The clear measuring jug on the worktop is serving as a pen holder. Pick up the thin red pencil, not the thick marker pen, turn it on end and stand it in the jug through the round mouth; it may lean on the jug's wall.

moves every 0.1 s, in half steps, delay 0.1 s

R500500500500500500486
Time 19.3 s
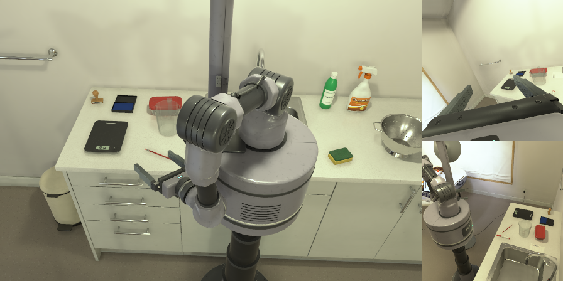C544 R460709443435510575575515564110e501622386

R502494497498504503500
R509486492491510508472
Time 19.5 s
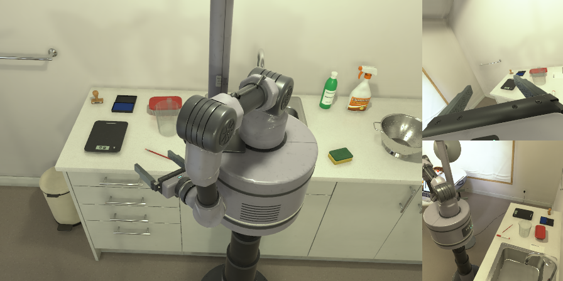C544 R460709443435510575576515564110e501622386

R519472482482522517500
R533456470472536526464
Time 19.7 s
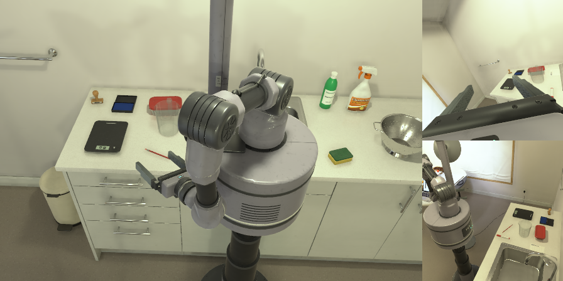C544 R462707441439511578578521559093e502620386

R551440456465546536500
R571428444461554543486
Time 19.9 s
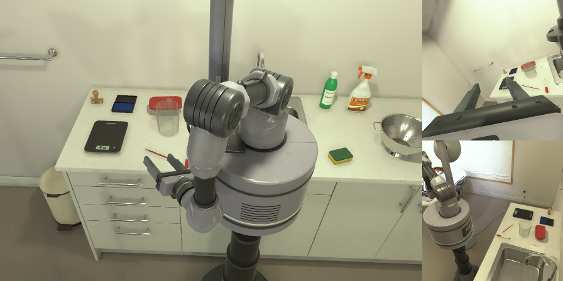C544 R466701437449515585582537543068e505614388

R585420442463558545500
R593418445467556543500
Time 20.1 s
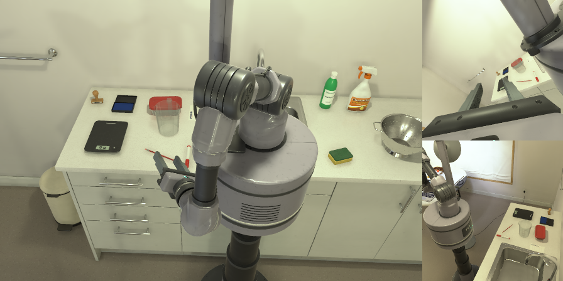C544 R475692431464521591581556519054e510605391

R595416449472554539500
R598414455475552536500
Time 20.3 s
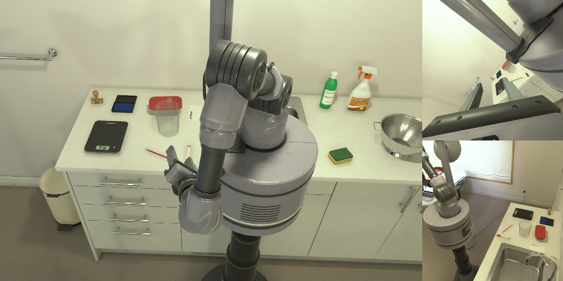C544 R485683424479529593572569495054e515596395

R597410463476550532500
R593406471476548527500
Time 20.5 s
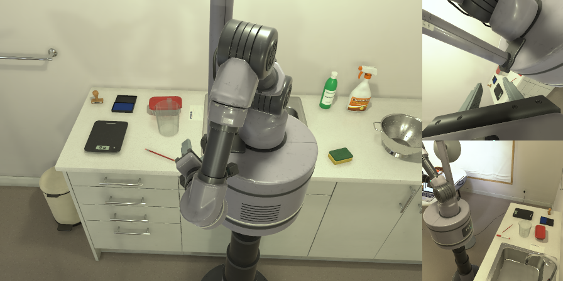C544 R498671418495539592556577470054e522584405

R587402482474544523500
R582398492473542519500
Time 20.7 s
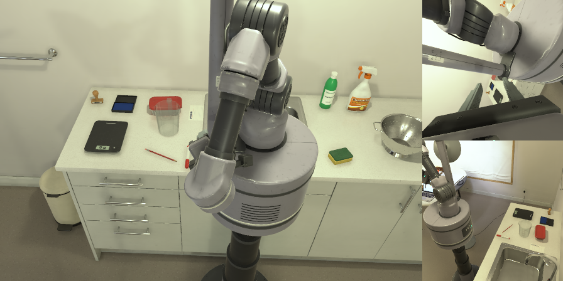C544 R508660416505549587543578454054e528577415

R575400507472538516500
R567406521472532514500
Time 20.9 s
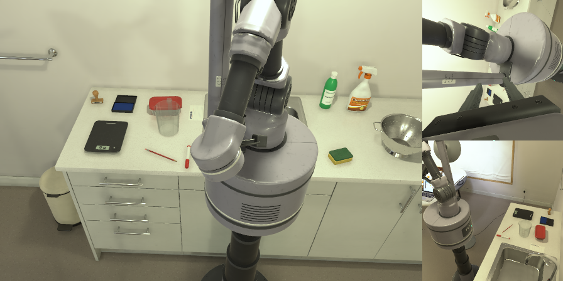C544 R514651416511557581533575443054e530573421

R557414534471528511500
R550422544471524508500
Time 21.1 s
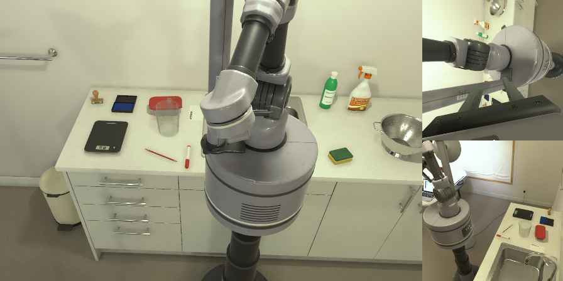C544 R521641419516568572523568431054e536567435

R544432551471520508500
R539442558471516511500
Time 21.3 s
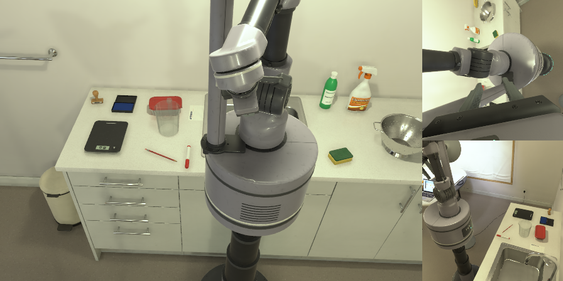C544 R527633424518577561514559421054e542565451

R530454566472510514500
R523464571473506515500
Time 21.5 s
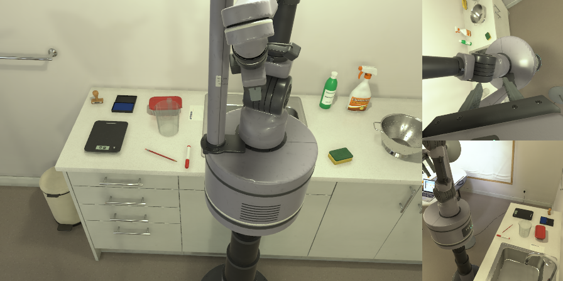C544 R530627430517585550507550413054e548565466

R511472574478502516500
R498480574481496518500
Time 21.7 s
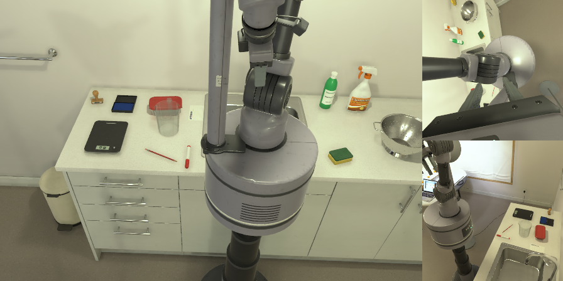C544 R533623439512591540503540408054e554569481

R484486576486490522500
R471488576490486525500
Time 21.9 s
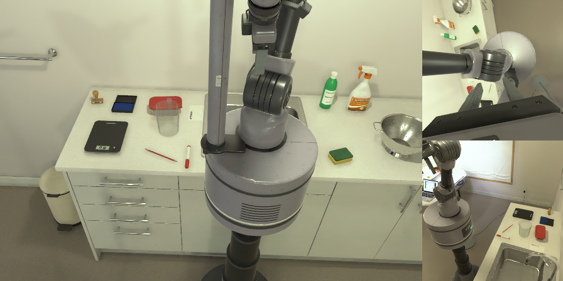C544 R532621447504595532502532405054e560575492

R458490577499484527500
R451490576509484527500
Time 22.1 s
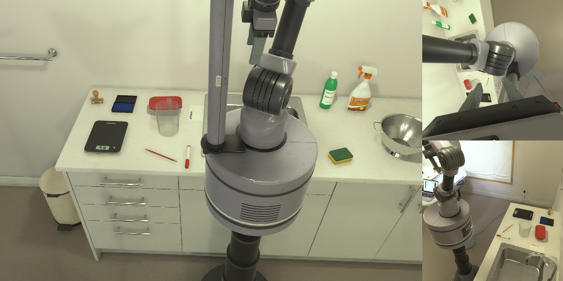C544 R529620456493596528505529404054e567581501

R448488574517486523500
R451488573523488520500
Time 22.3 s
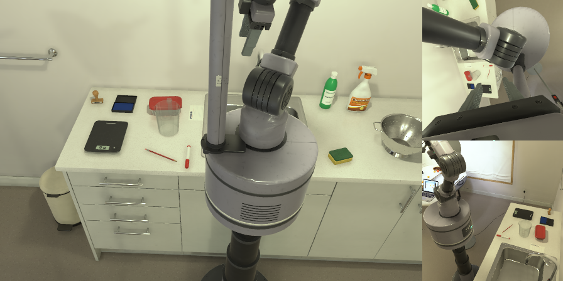C544 R524619464482594531507532406054e572586505

R462490572525492517500
R469492570526496512500
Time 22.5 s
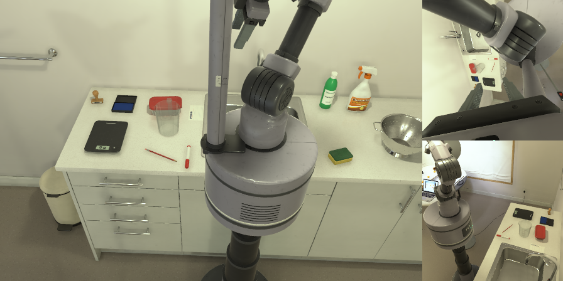C544 R519618472475590537509540409054e580589503

R477498563524500508500
R481504554519502507500
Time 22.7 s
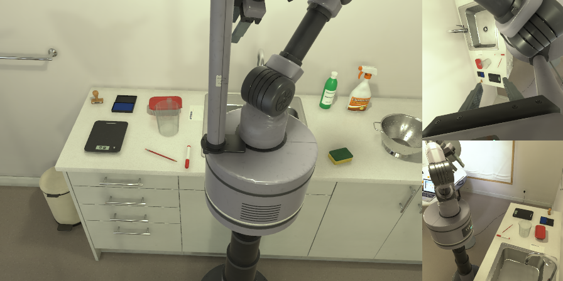C544 R516617480472584546508550414054e592592496

R485508546514504505500
R488512541512506504500
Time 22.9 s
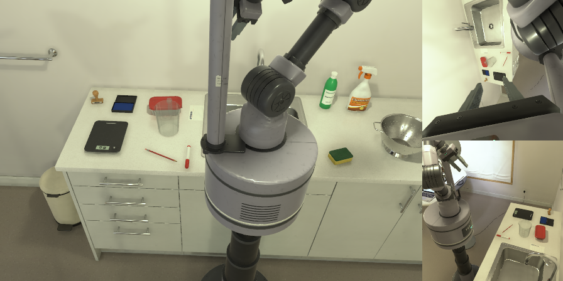C544 R515618484471582549506553416054e596592491

R486516535509506505500
R482518534505506506500
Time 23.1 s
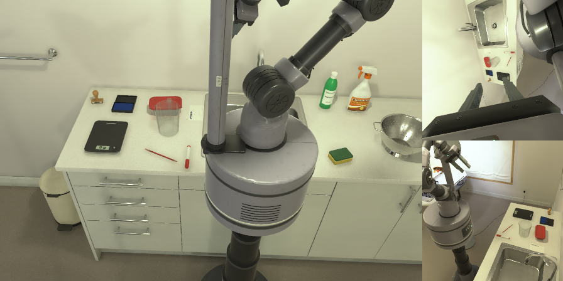C544 R513620489472580554503557418054e604592473

R480522530504506508500
R476524527501508508500
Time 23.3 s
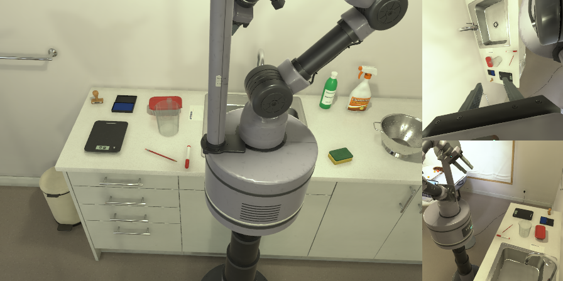C544 R512622491472579555500557418054e606592466

R471528531497508510500
R464532533497508513500
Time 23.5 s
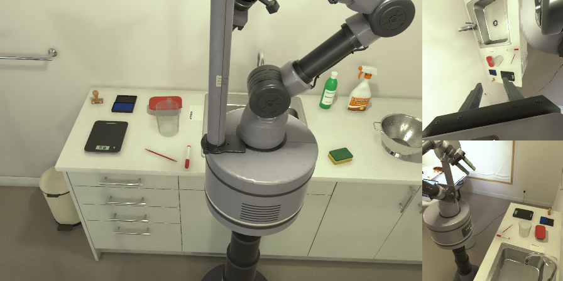C544 R509625495472578556496557418054e606591455

R452536539496510512500
R441546553493510512500
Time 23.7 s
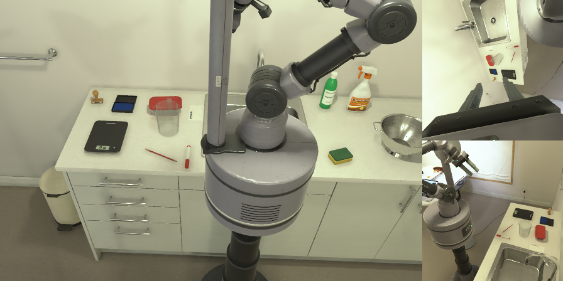C544 R505629498471578556490555417054e602589443

R429560562491508511500
R421572566490504510500
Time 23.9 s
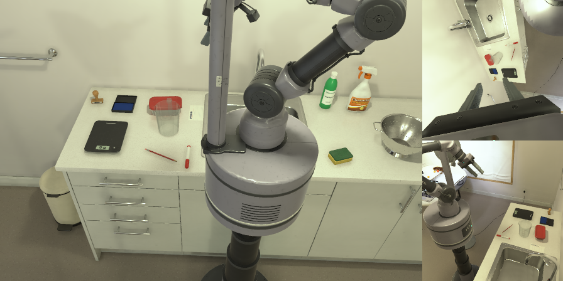C544 R498635505471579554485552416054e592583435

R423582567490502510500
R427590565491500511500
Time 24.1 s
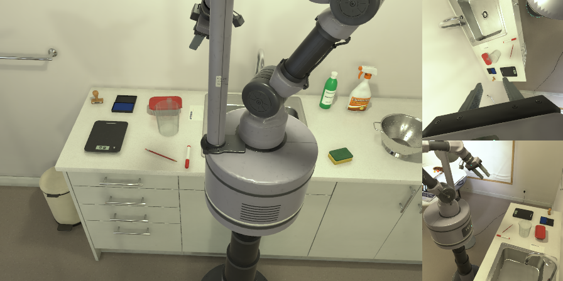C544 R489643512471581551482547414054e578575435

R432596559491500511500
R436598554490500513500
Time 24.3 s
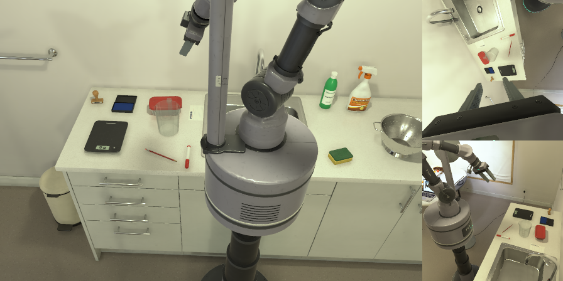C544 R481654519469582547480543412054e564569440

R441602548492500514500
R447606545492500514500
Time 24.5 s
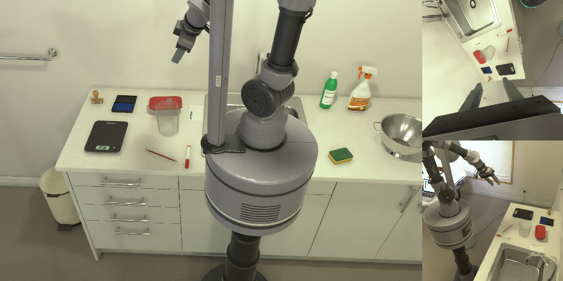C544 R474665525466583544478539410054e551565449

R455610541491500515500
R462612536491502515500
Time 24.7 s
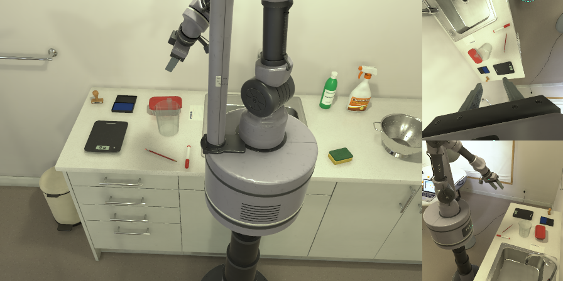C544 R468677530462583541476534409054e539565460

R467614530490502513500
R473616525490502513500
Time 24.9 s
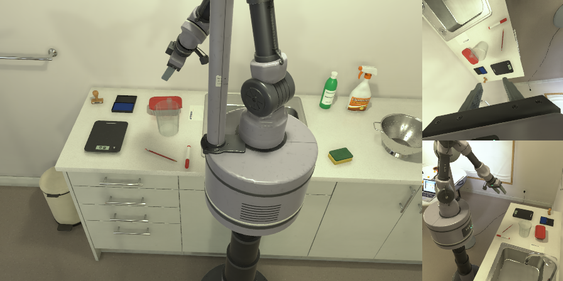C544 R463693535458583537473528408054e522570478

R478618521490502513500
R484620518490504510500
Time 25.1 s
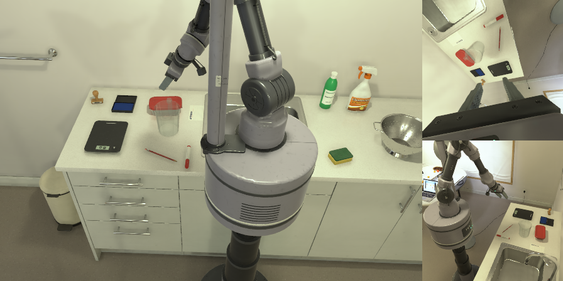C544 R461703537455583535472524407054e518574484

R489624511490504510500
R492628507490504510500
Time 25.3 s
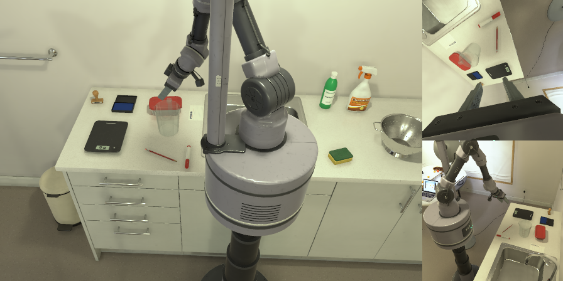C544 R459717539453582532470519407054e509582495

R495630504491504508500
R497632500491504508500
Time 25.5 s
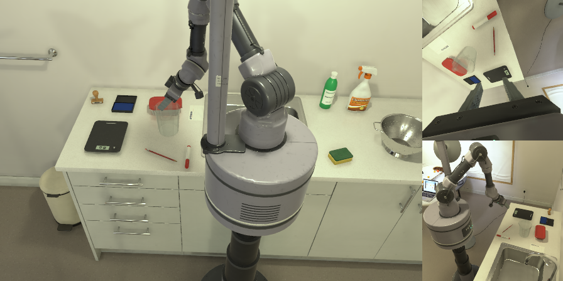C544 R458731539451582529468514406054e503593505

R501634498491506508500
R504636498492508507500
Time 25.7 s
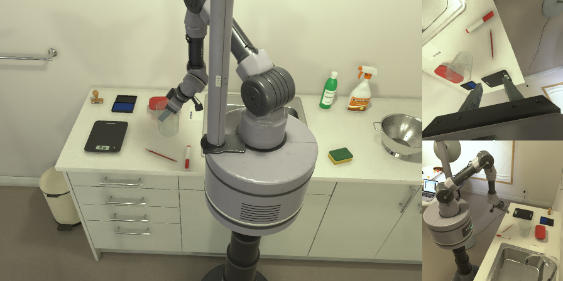C544 R457749540449582527465509407054e496614517

R505634496494508508500
R504632495495508509500
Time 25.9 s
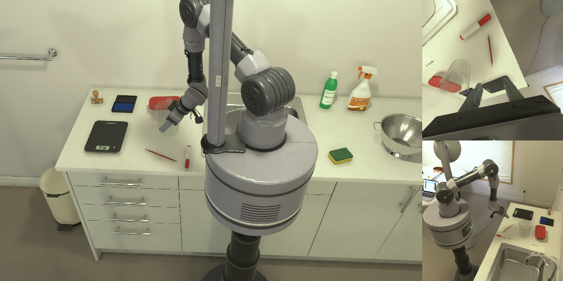C544 R457761540448581526463506407054e494622520

R504626495495508509500
R502616497498508509500
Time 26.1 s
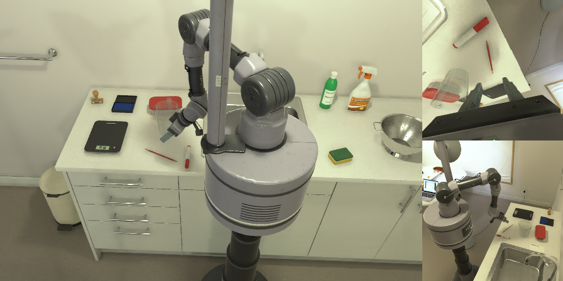C544 R457775539446580526460503408054e492637524

R500594497499508507500
R500568497501506506500
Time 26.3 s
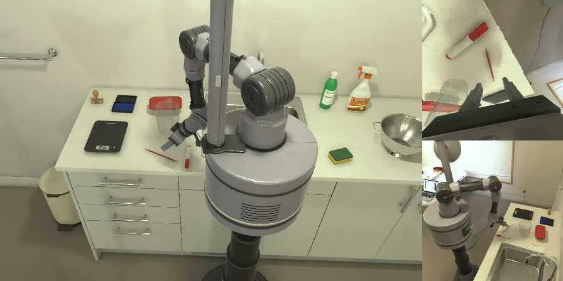C544 R457787539444578527457501410054e492652525

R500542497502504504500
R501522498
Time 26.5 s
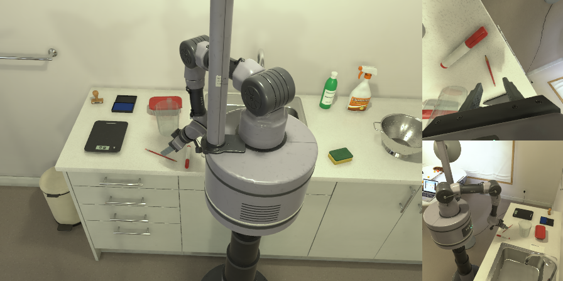C544 R457794539443577528455500410054e493660524

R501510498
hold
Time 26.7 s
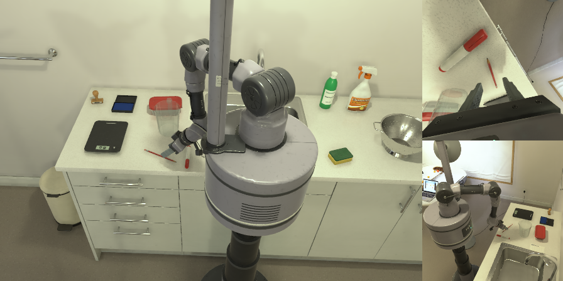C544 R457795539443577529455500411054e493663524

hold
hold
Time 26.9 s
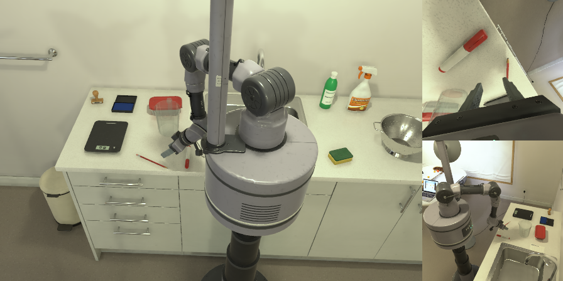C544 R457796539443577529455500411054e493664524

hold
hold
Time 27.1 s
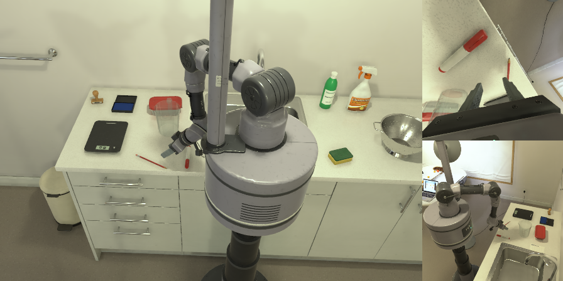C544 R457796539443577529455500411054e493664524

hold
R485500486499502502500
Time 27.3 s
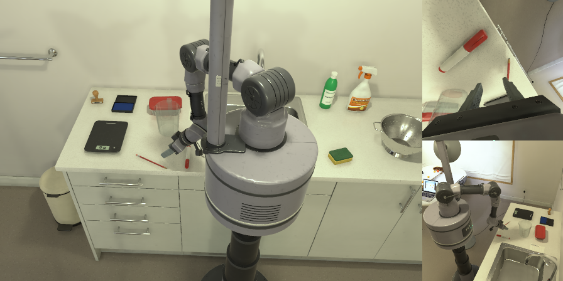C544 R457796539443577529455500411054e493664524

R472498471499504502500
R461498459500504500500
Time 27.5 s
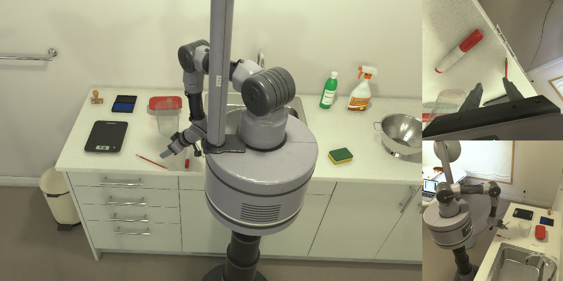C544 R455796537443576529454500411054e491664523

R457498457500504500500
R470498470
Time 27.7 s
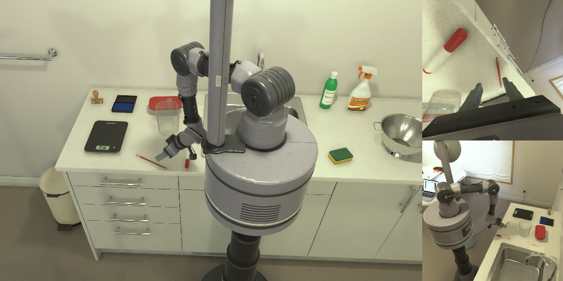C544 R450795532443577530453500412054e486664518

R485498483
R495498494500500500500
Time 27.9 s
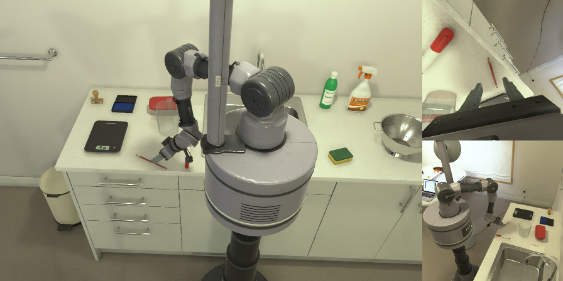C544 R448795529444577531452500412054e481663514

hold
hold
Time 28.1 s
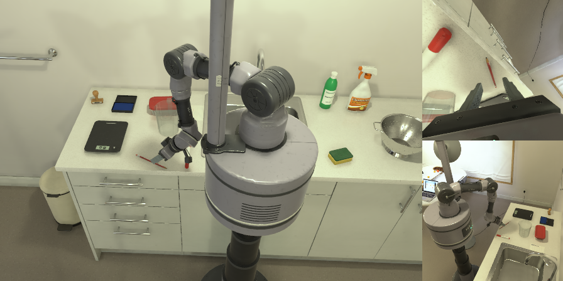C544 R447795529444577531452500412054e480663513

R493510502500500500478
R488520506
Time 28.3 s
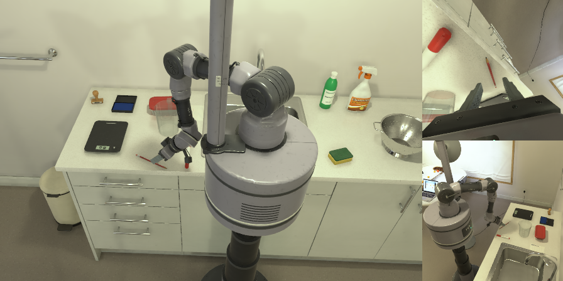C544 R447796529444577531452500412054e480664512

R488530506
R488534506
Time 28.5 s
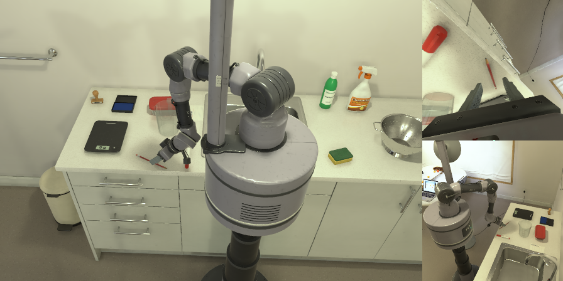C544 R446798530444577531452500412054e480665512

R492532504
R496524502
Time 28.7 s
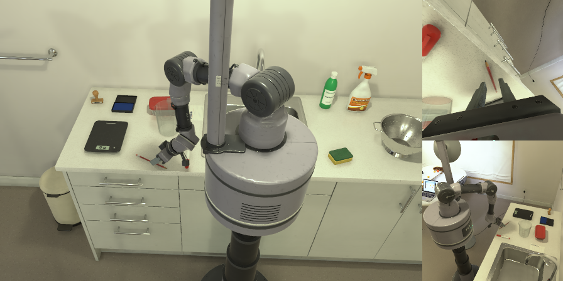C544 R444802530443577531452500412032e481669511

R499516502
R500510500
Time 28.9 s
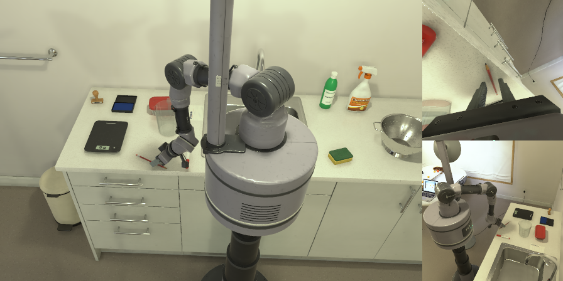C544 R444804531443577531452500412032e481672511

hold
hold
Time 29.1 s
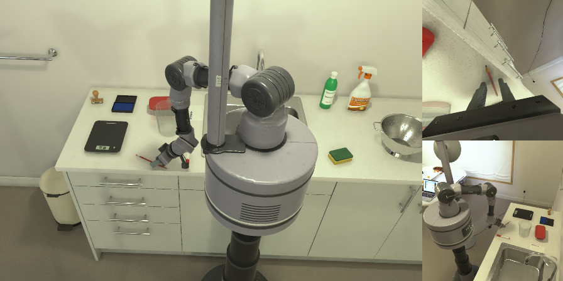C544 R444805531444577531452500412032e481673511

R500500500500502500468
hold
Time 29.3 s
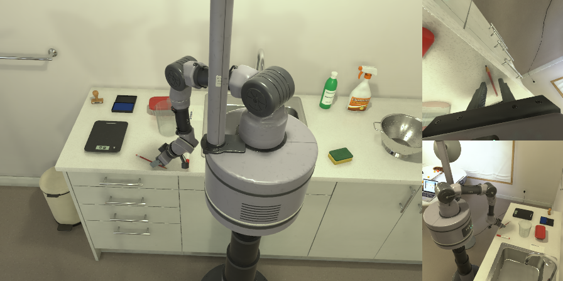C544 R444805531444577531452500413032e481673511

hold
hold
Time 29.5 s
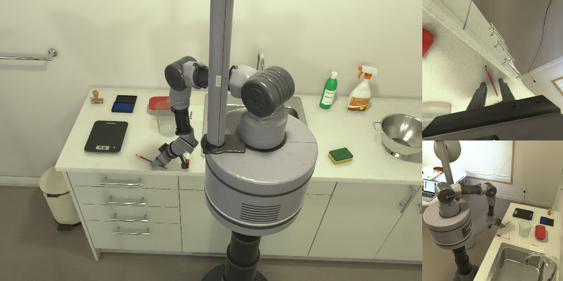C544 R444805531444577531451500413032e481673510

hold
hold
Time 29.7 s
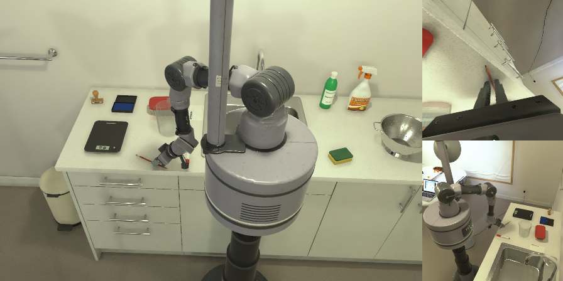C544 R444805531444577531451500413007e481673510

hold
hold
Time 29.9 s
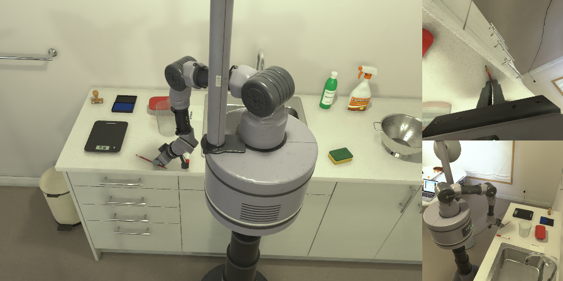C544 R444805531444577531451500413006e481673510

hold
hold
R500488500
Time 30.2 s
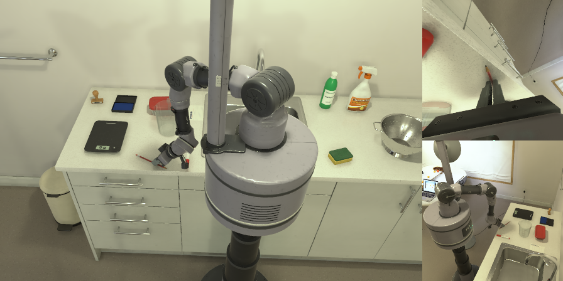C544 R444805531444577531451500413006e481673510

R502472501503498500500
R501446506507490498500
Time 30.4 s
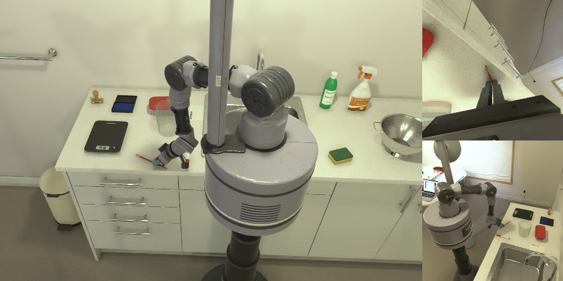C544 R444804531444577531451500413006e481672511

R500422513512480494500
R503414520528462486500
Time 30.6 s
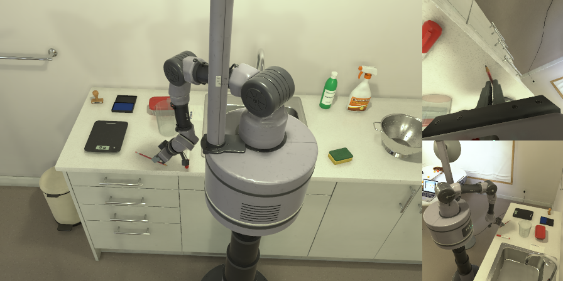C544 R444798531443576532454502411006e480667512

R503414525543442480500
R504420531547434478500
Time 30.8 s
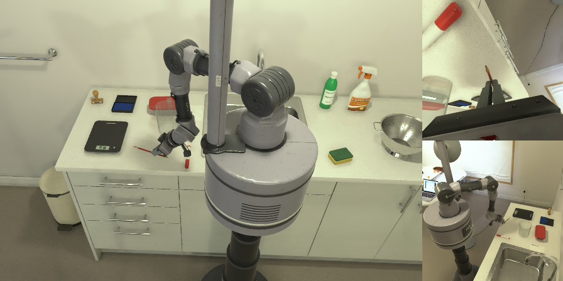C544 R444789533443576531467514407006e481657514

R506426535550432478500
R503430538552432479500
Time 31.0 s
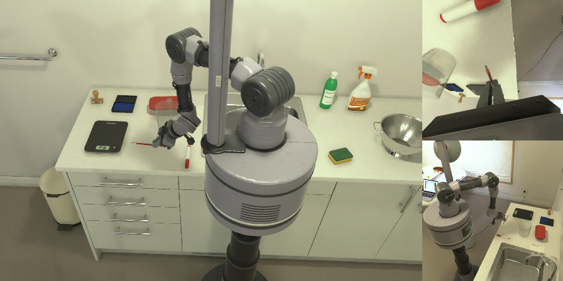C544 R445779536442575530493533406006e483648517

R504432541552432479500
R506434545553432478500
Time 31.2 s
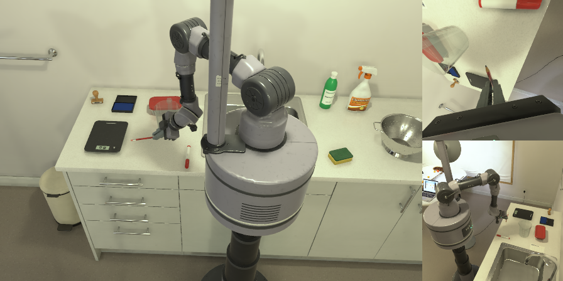C544 R446771540440574529521550416006e487641520

R508436549553434478500
R509440550553434480500
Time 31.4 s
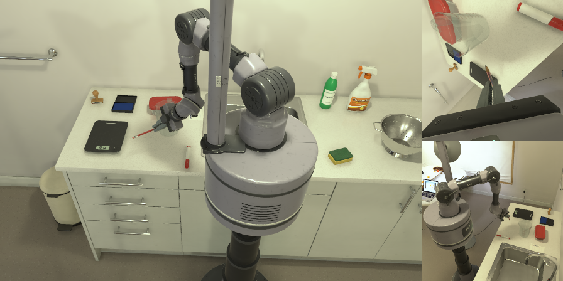C544 R446764545439574529546562437006e491634522

R508442552553434480500
R507444556553434480500
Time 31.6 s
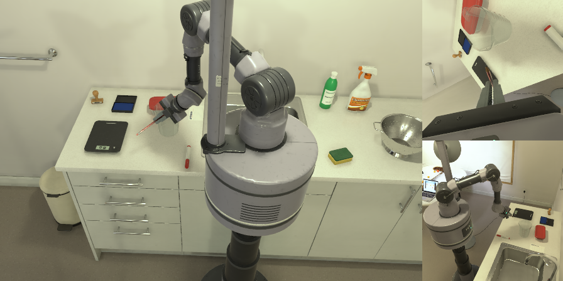C544 R447757551438573528564568464006e496628523

R509448560553436480500
R511452561555436482500
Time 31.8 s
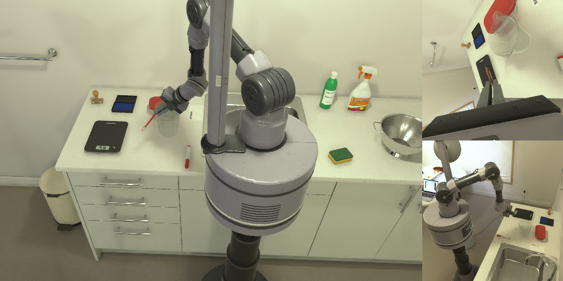C544 R448751557437573527575566497006e500623525

R511456564555436482500
R510462569555436484500
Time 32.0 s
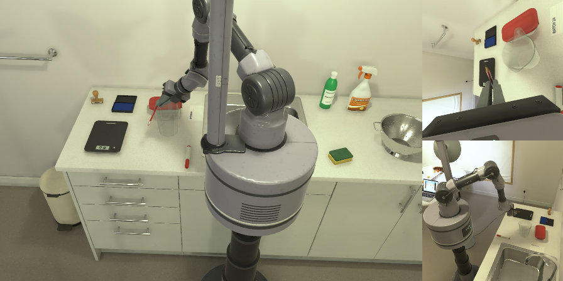C544 R450745564436572526576558529006e505620526

R512468570555438484500
R512476570552442485500
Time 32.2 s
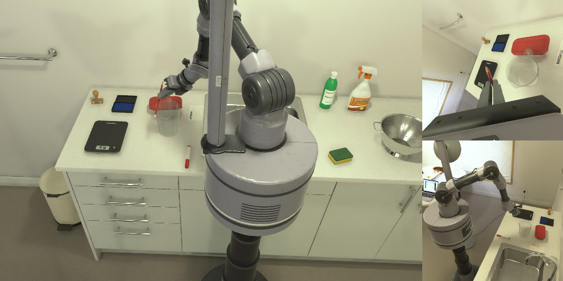C544 R451741571434571525568543559006e509619528

R511486564548448487500
R509494550539458489500
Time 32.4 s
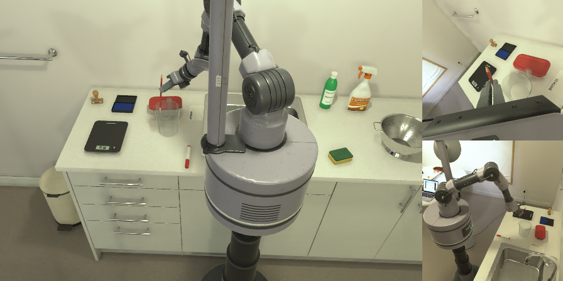C544 R452738581432570523550520584006e514620530

R506498538529470492500
R503502522518482496500
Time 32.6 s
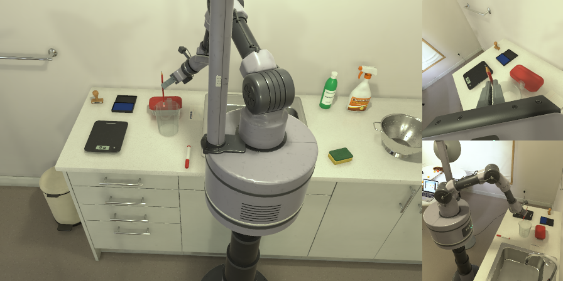C544 R453737585432569523540509591006e515621531

R500502510508492499500
R500500503
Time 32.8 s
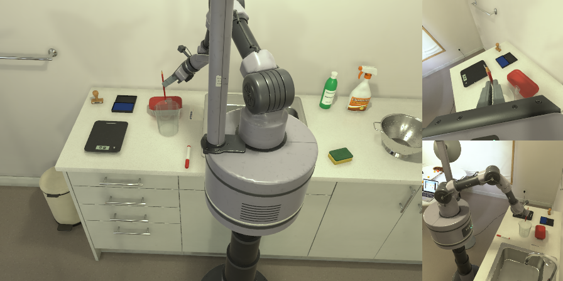C544 R454738588431569523533502594006e515623532

hold
hold
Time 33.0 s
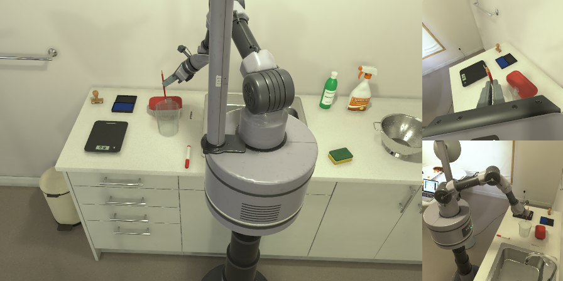C544 R454738588431569523532500595006e516623532

R500500500501500498500
hold
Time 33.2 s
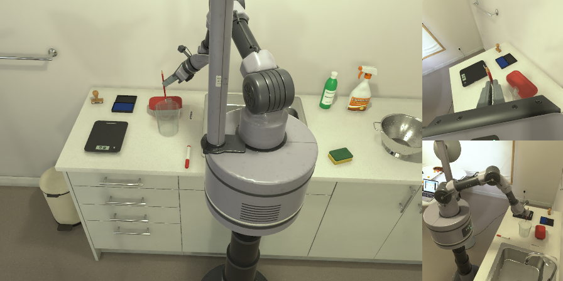C544 R454738588431569523532500595006e516623532

hold
R498514499
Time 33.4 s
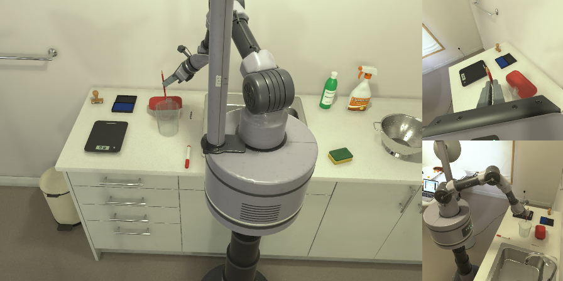C544 R454738588432569523532500595006e515623532

R497532500
R493556502498500496500
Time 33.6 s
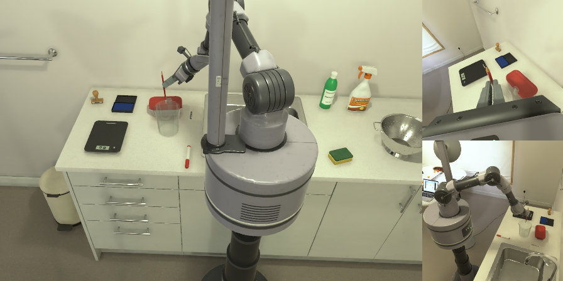C544 R454741588432569523531500595006e515626533

R488574506498500493500
R485582506497502488500
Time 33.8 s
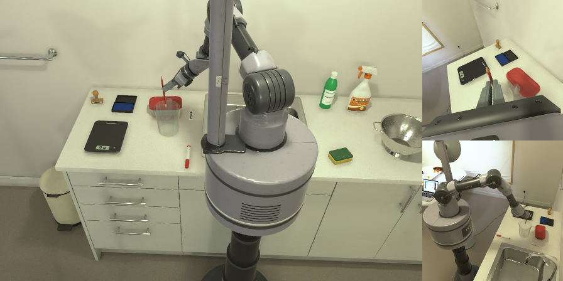C544 R453747588433571522531500595006e514629534

R482584507495502484500
R479582507496502482500
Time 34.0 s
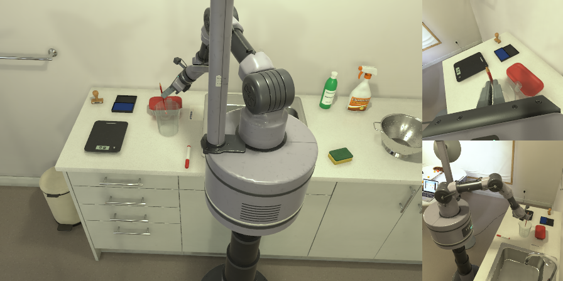C544 R451757589436575520531501595006e512637534

R482580507496502482500
R485574506498502486500
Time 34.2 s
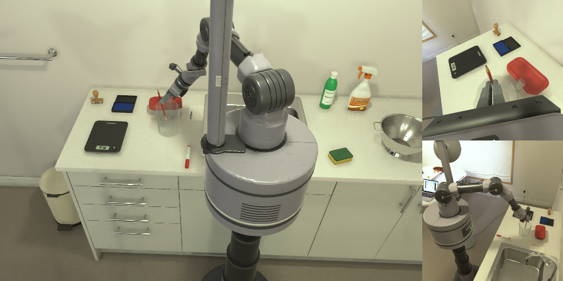C544 R449766589442579518531501595006e509645534

R491566505499502492500
R495548504499500494500
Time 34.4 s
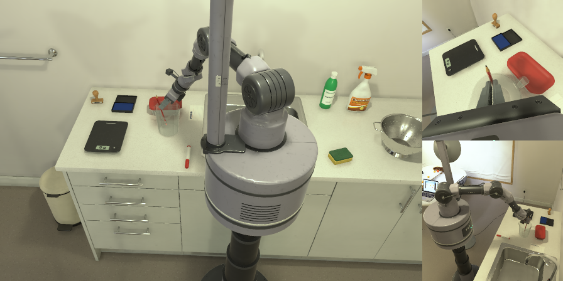C544 R447776590446582517532501595006e506658533

R498532503500500497516
R499518502
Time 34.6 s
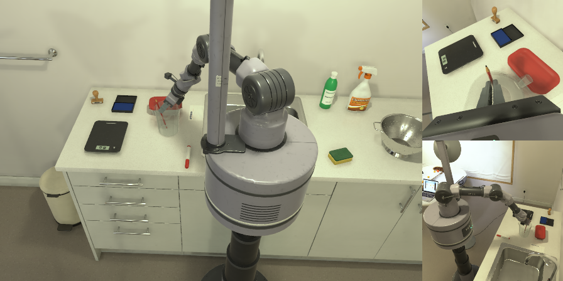C544 R447779590447583517531501595006e506662532

R499508502
R499502502
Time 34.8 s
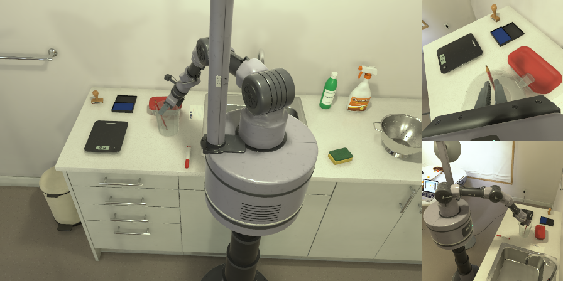C544 R447780590447583517531501595021e506663532

hold
hold
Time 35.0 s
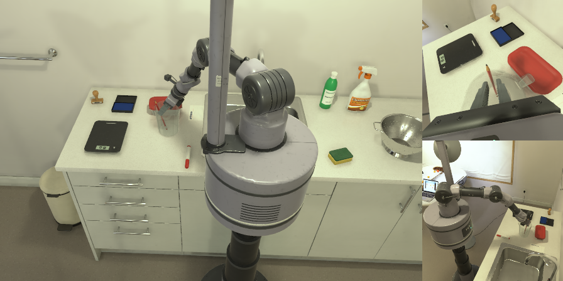C544 R447780590447583517531501595022e506663532

hold
hold
R506492499
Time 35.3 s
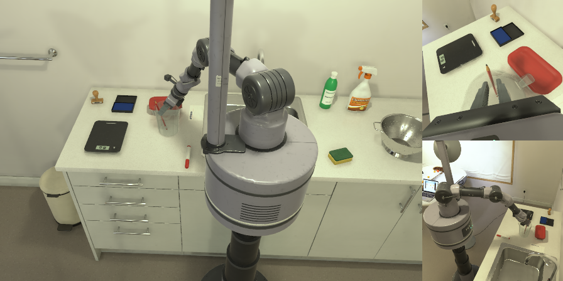C544 R447780590447583517531501595022e506663532

R511482496
R521466493
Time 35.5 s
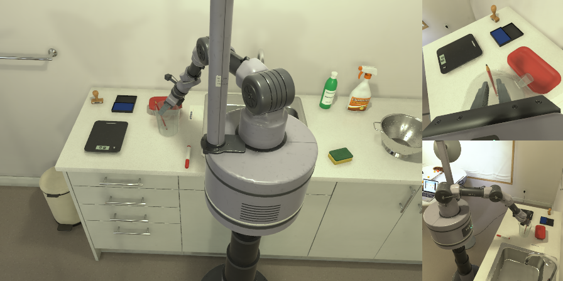C544 R447779590447583517532500595022e506662532

R530450490500500500540
R534434488500500500540
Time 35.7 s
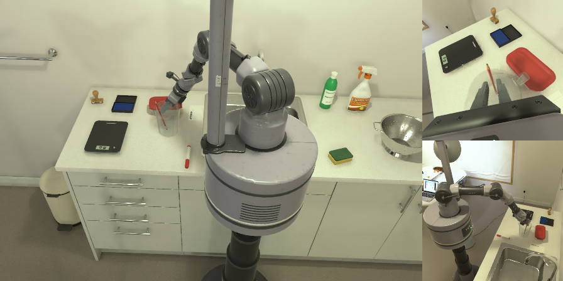C544 R450775590447583518532500595022e507657533

R535422487500498500540
R537416485498498499540
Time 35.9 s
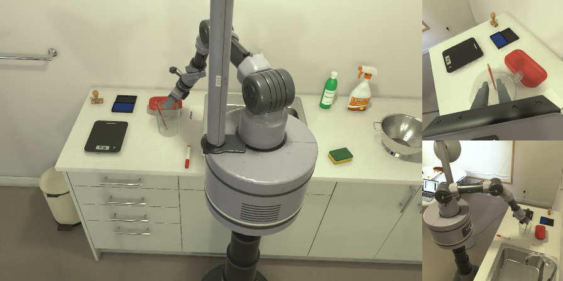C544 R454767588447582519532499595022e508647534

R534416486498498499540
R530416488497498500540
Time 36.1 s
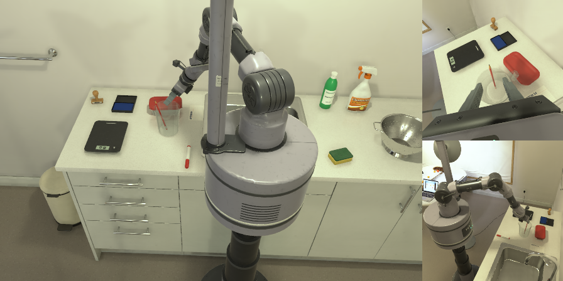C544 R458757587447583519532499595062e511637534

R526420490497500500540
R517440491498500499540
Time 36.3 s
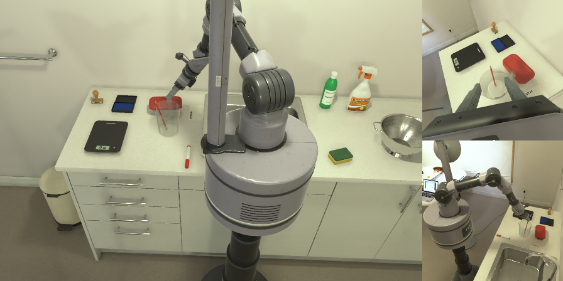C544 R462745586446582519532499595076e514623532

R511464493498498499534
hold
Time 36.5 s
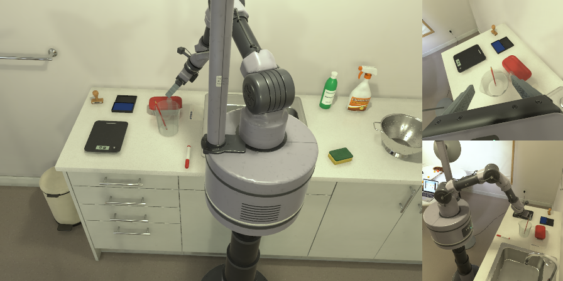C544 R463742585447583519532499595108e515620531

R500498500
R500500500
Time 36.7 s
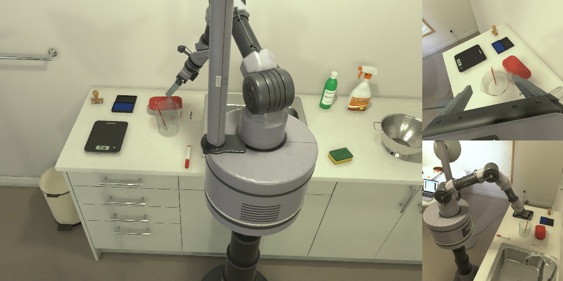C544 R463741585447583518532500595110e515619530

hold
hold
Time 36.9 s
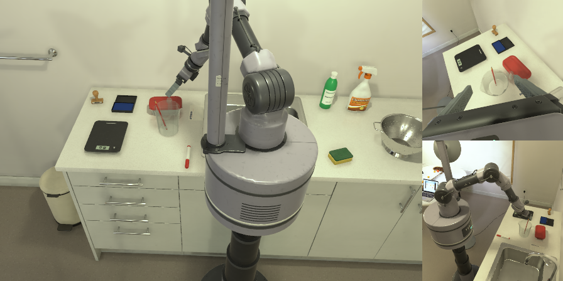C544 R463741585447583518532500595110e516619530

hold
hold
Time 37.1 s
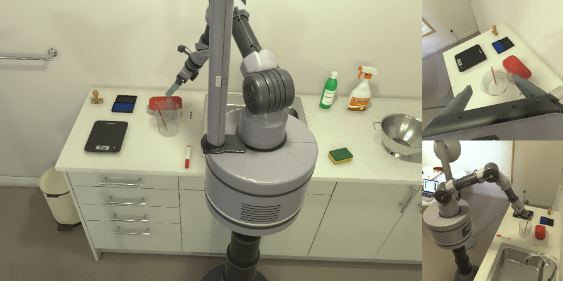C544 R463741585447583518532500595110e516619530

hold
hold
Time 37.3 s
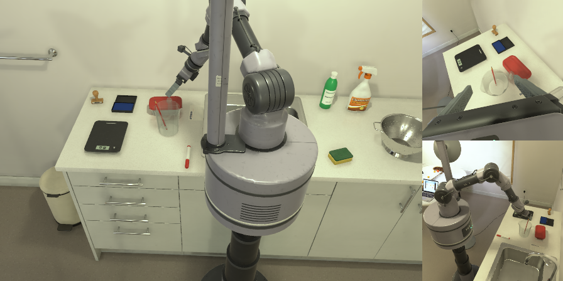C544 R463741585447583518532500595110e516619530

hold
hold
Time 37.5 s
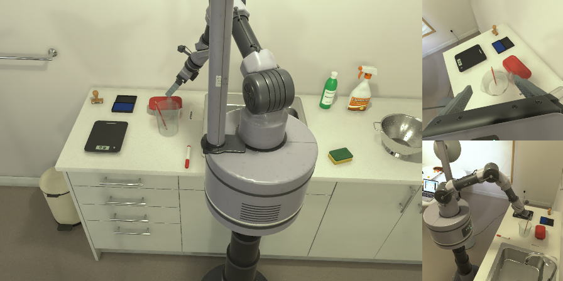C544 R463741585447583518532500595110e516619530

hold
hold
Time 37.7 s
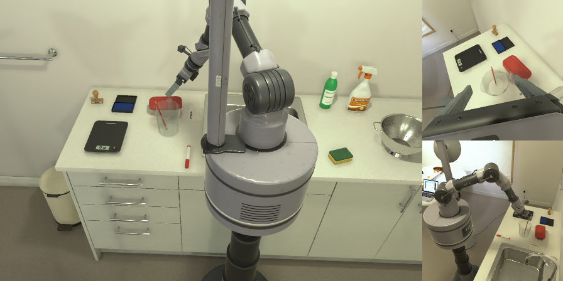C544 R463741585447583518532500595110e516619530

done
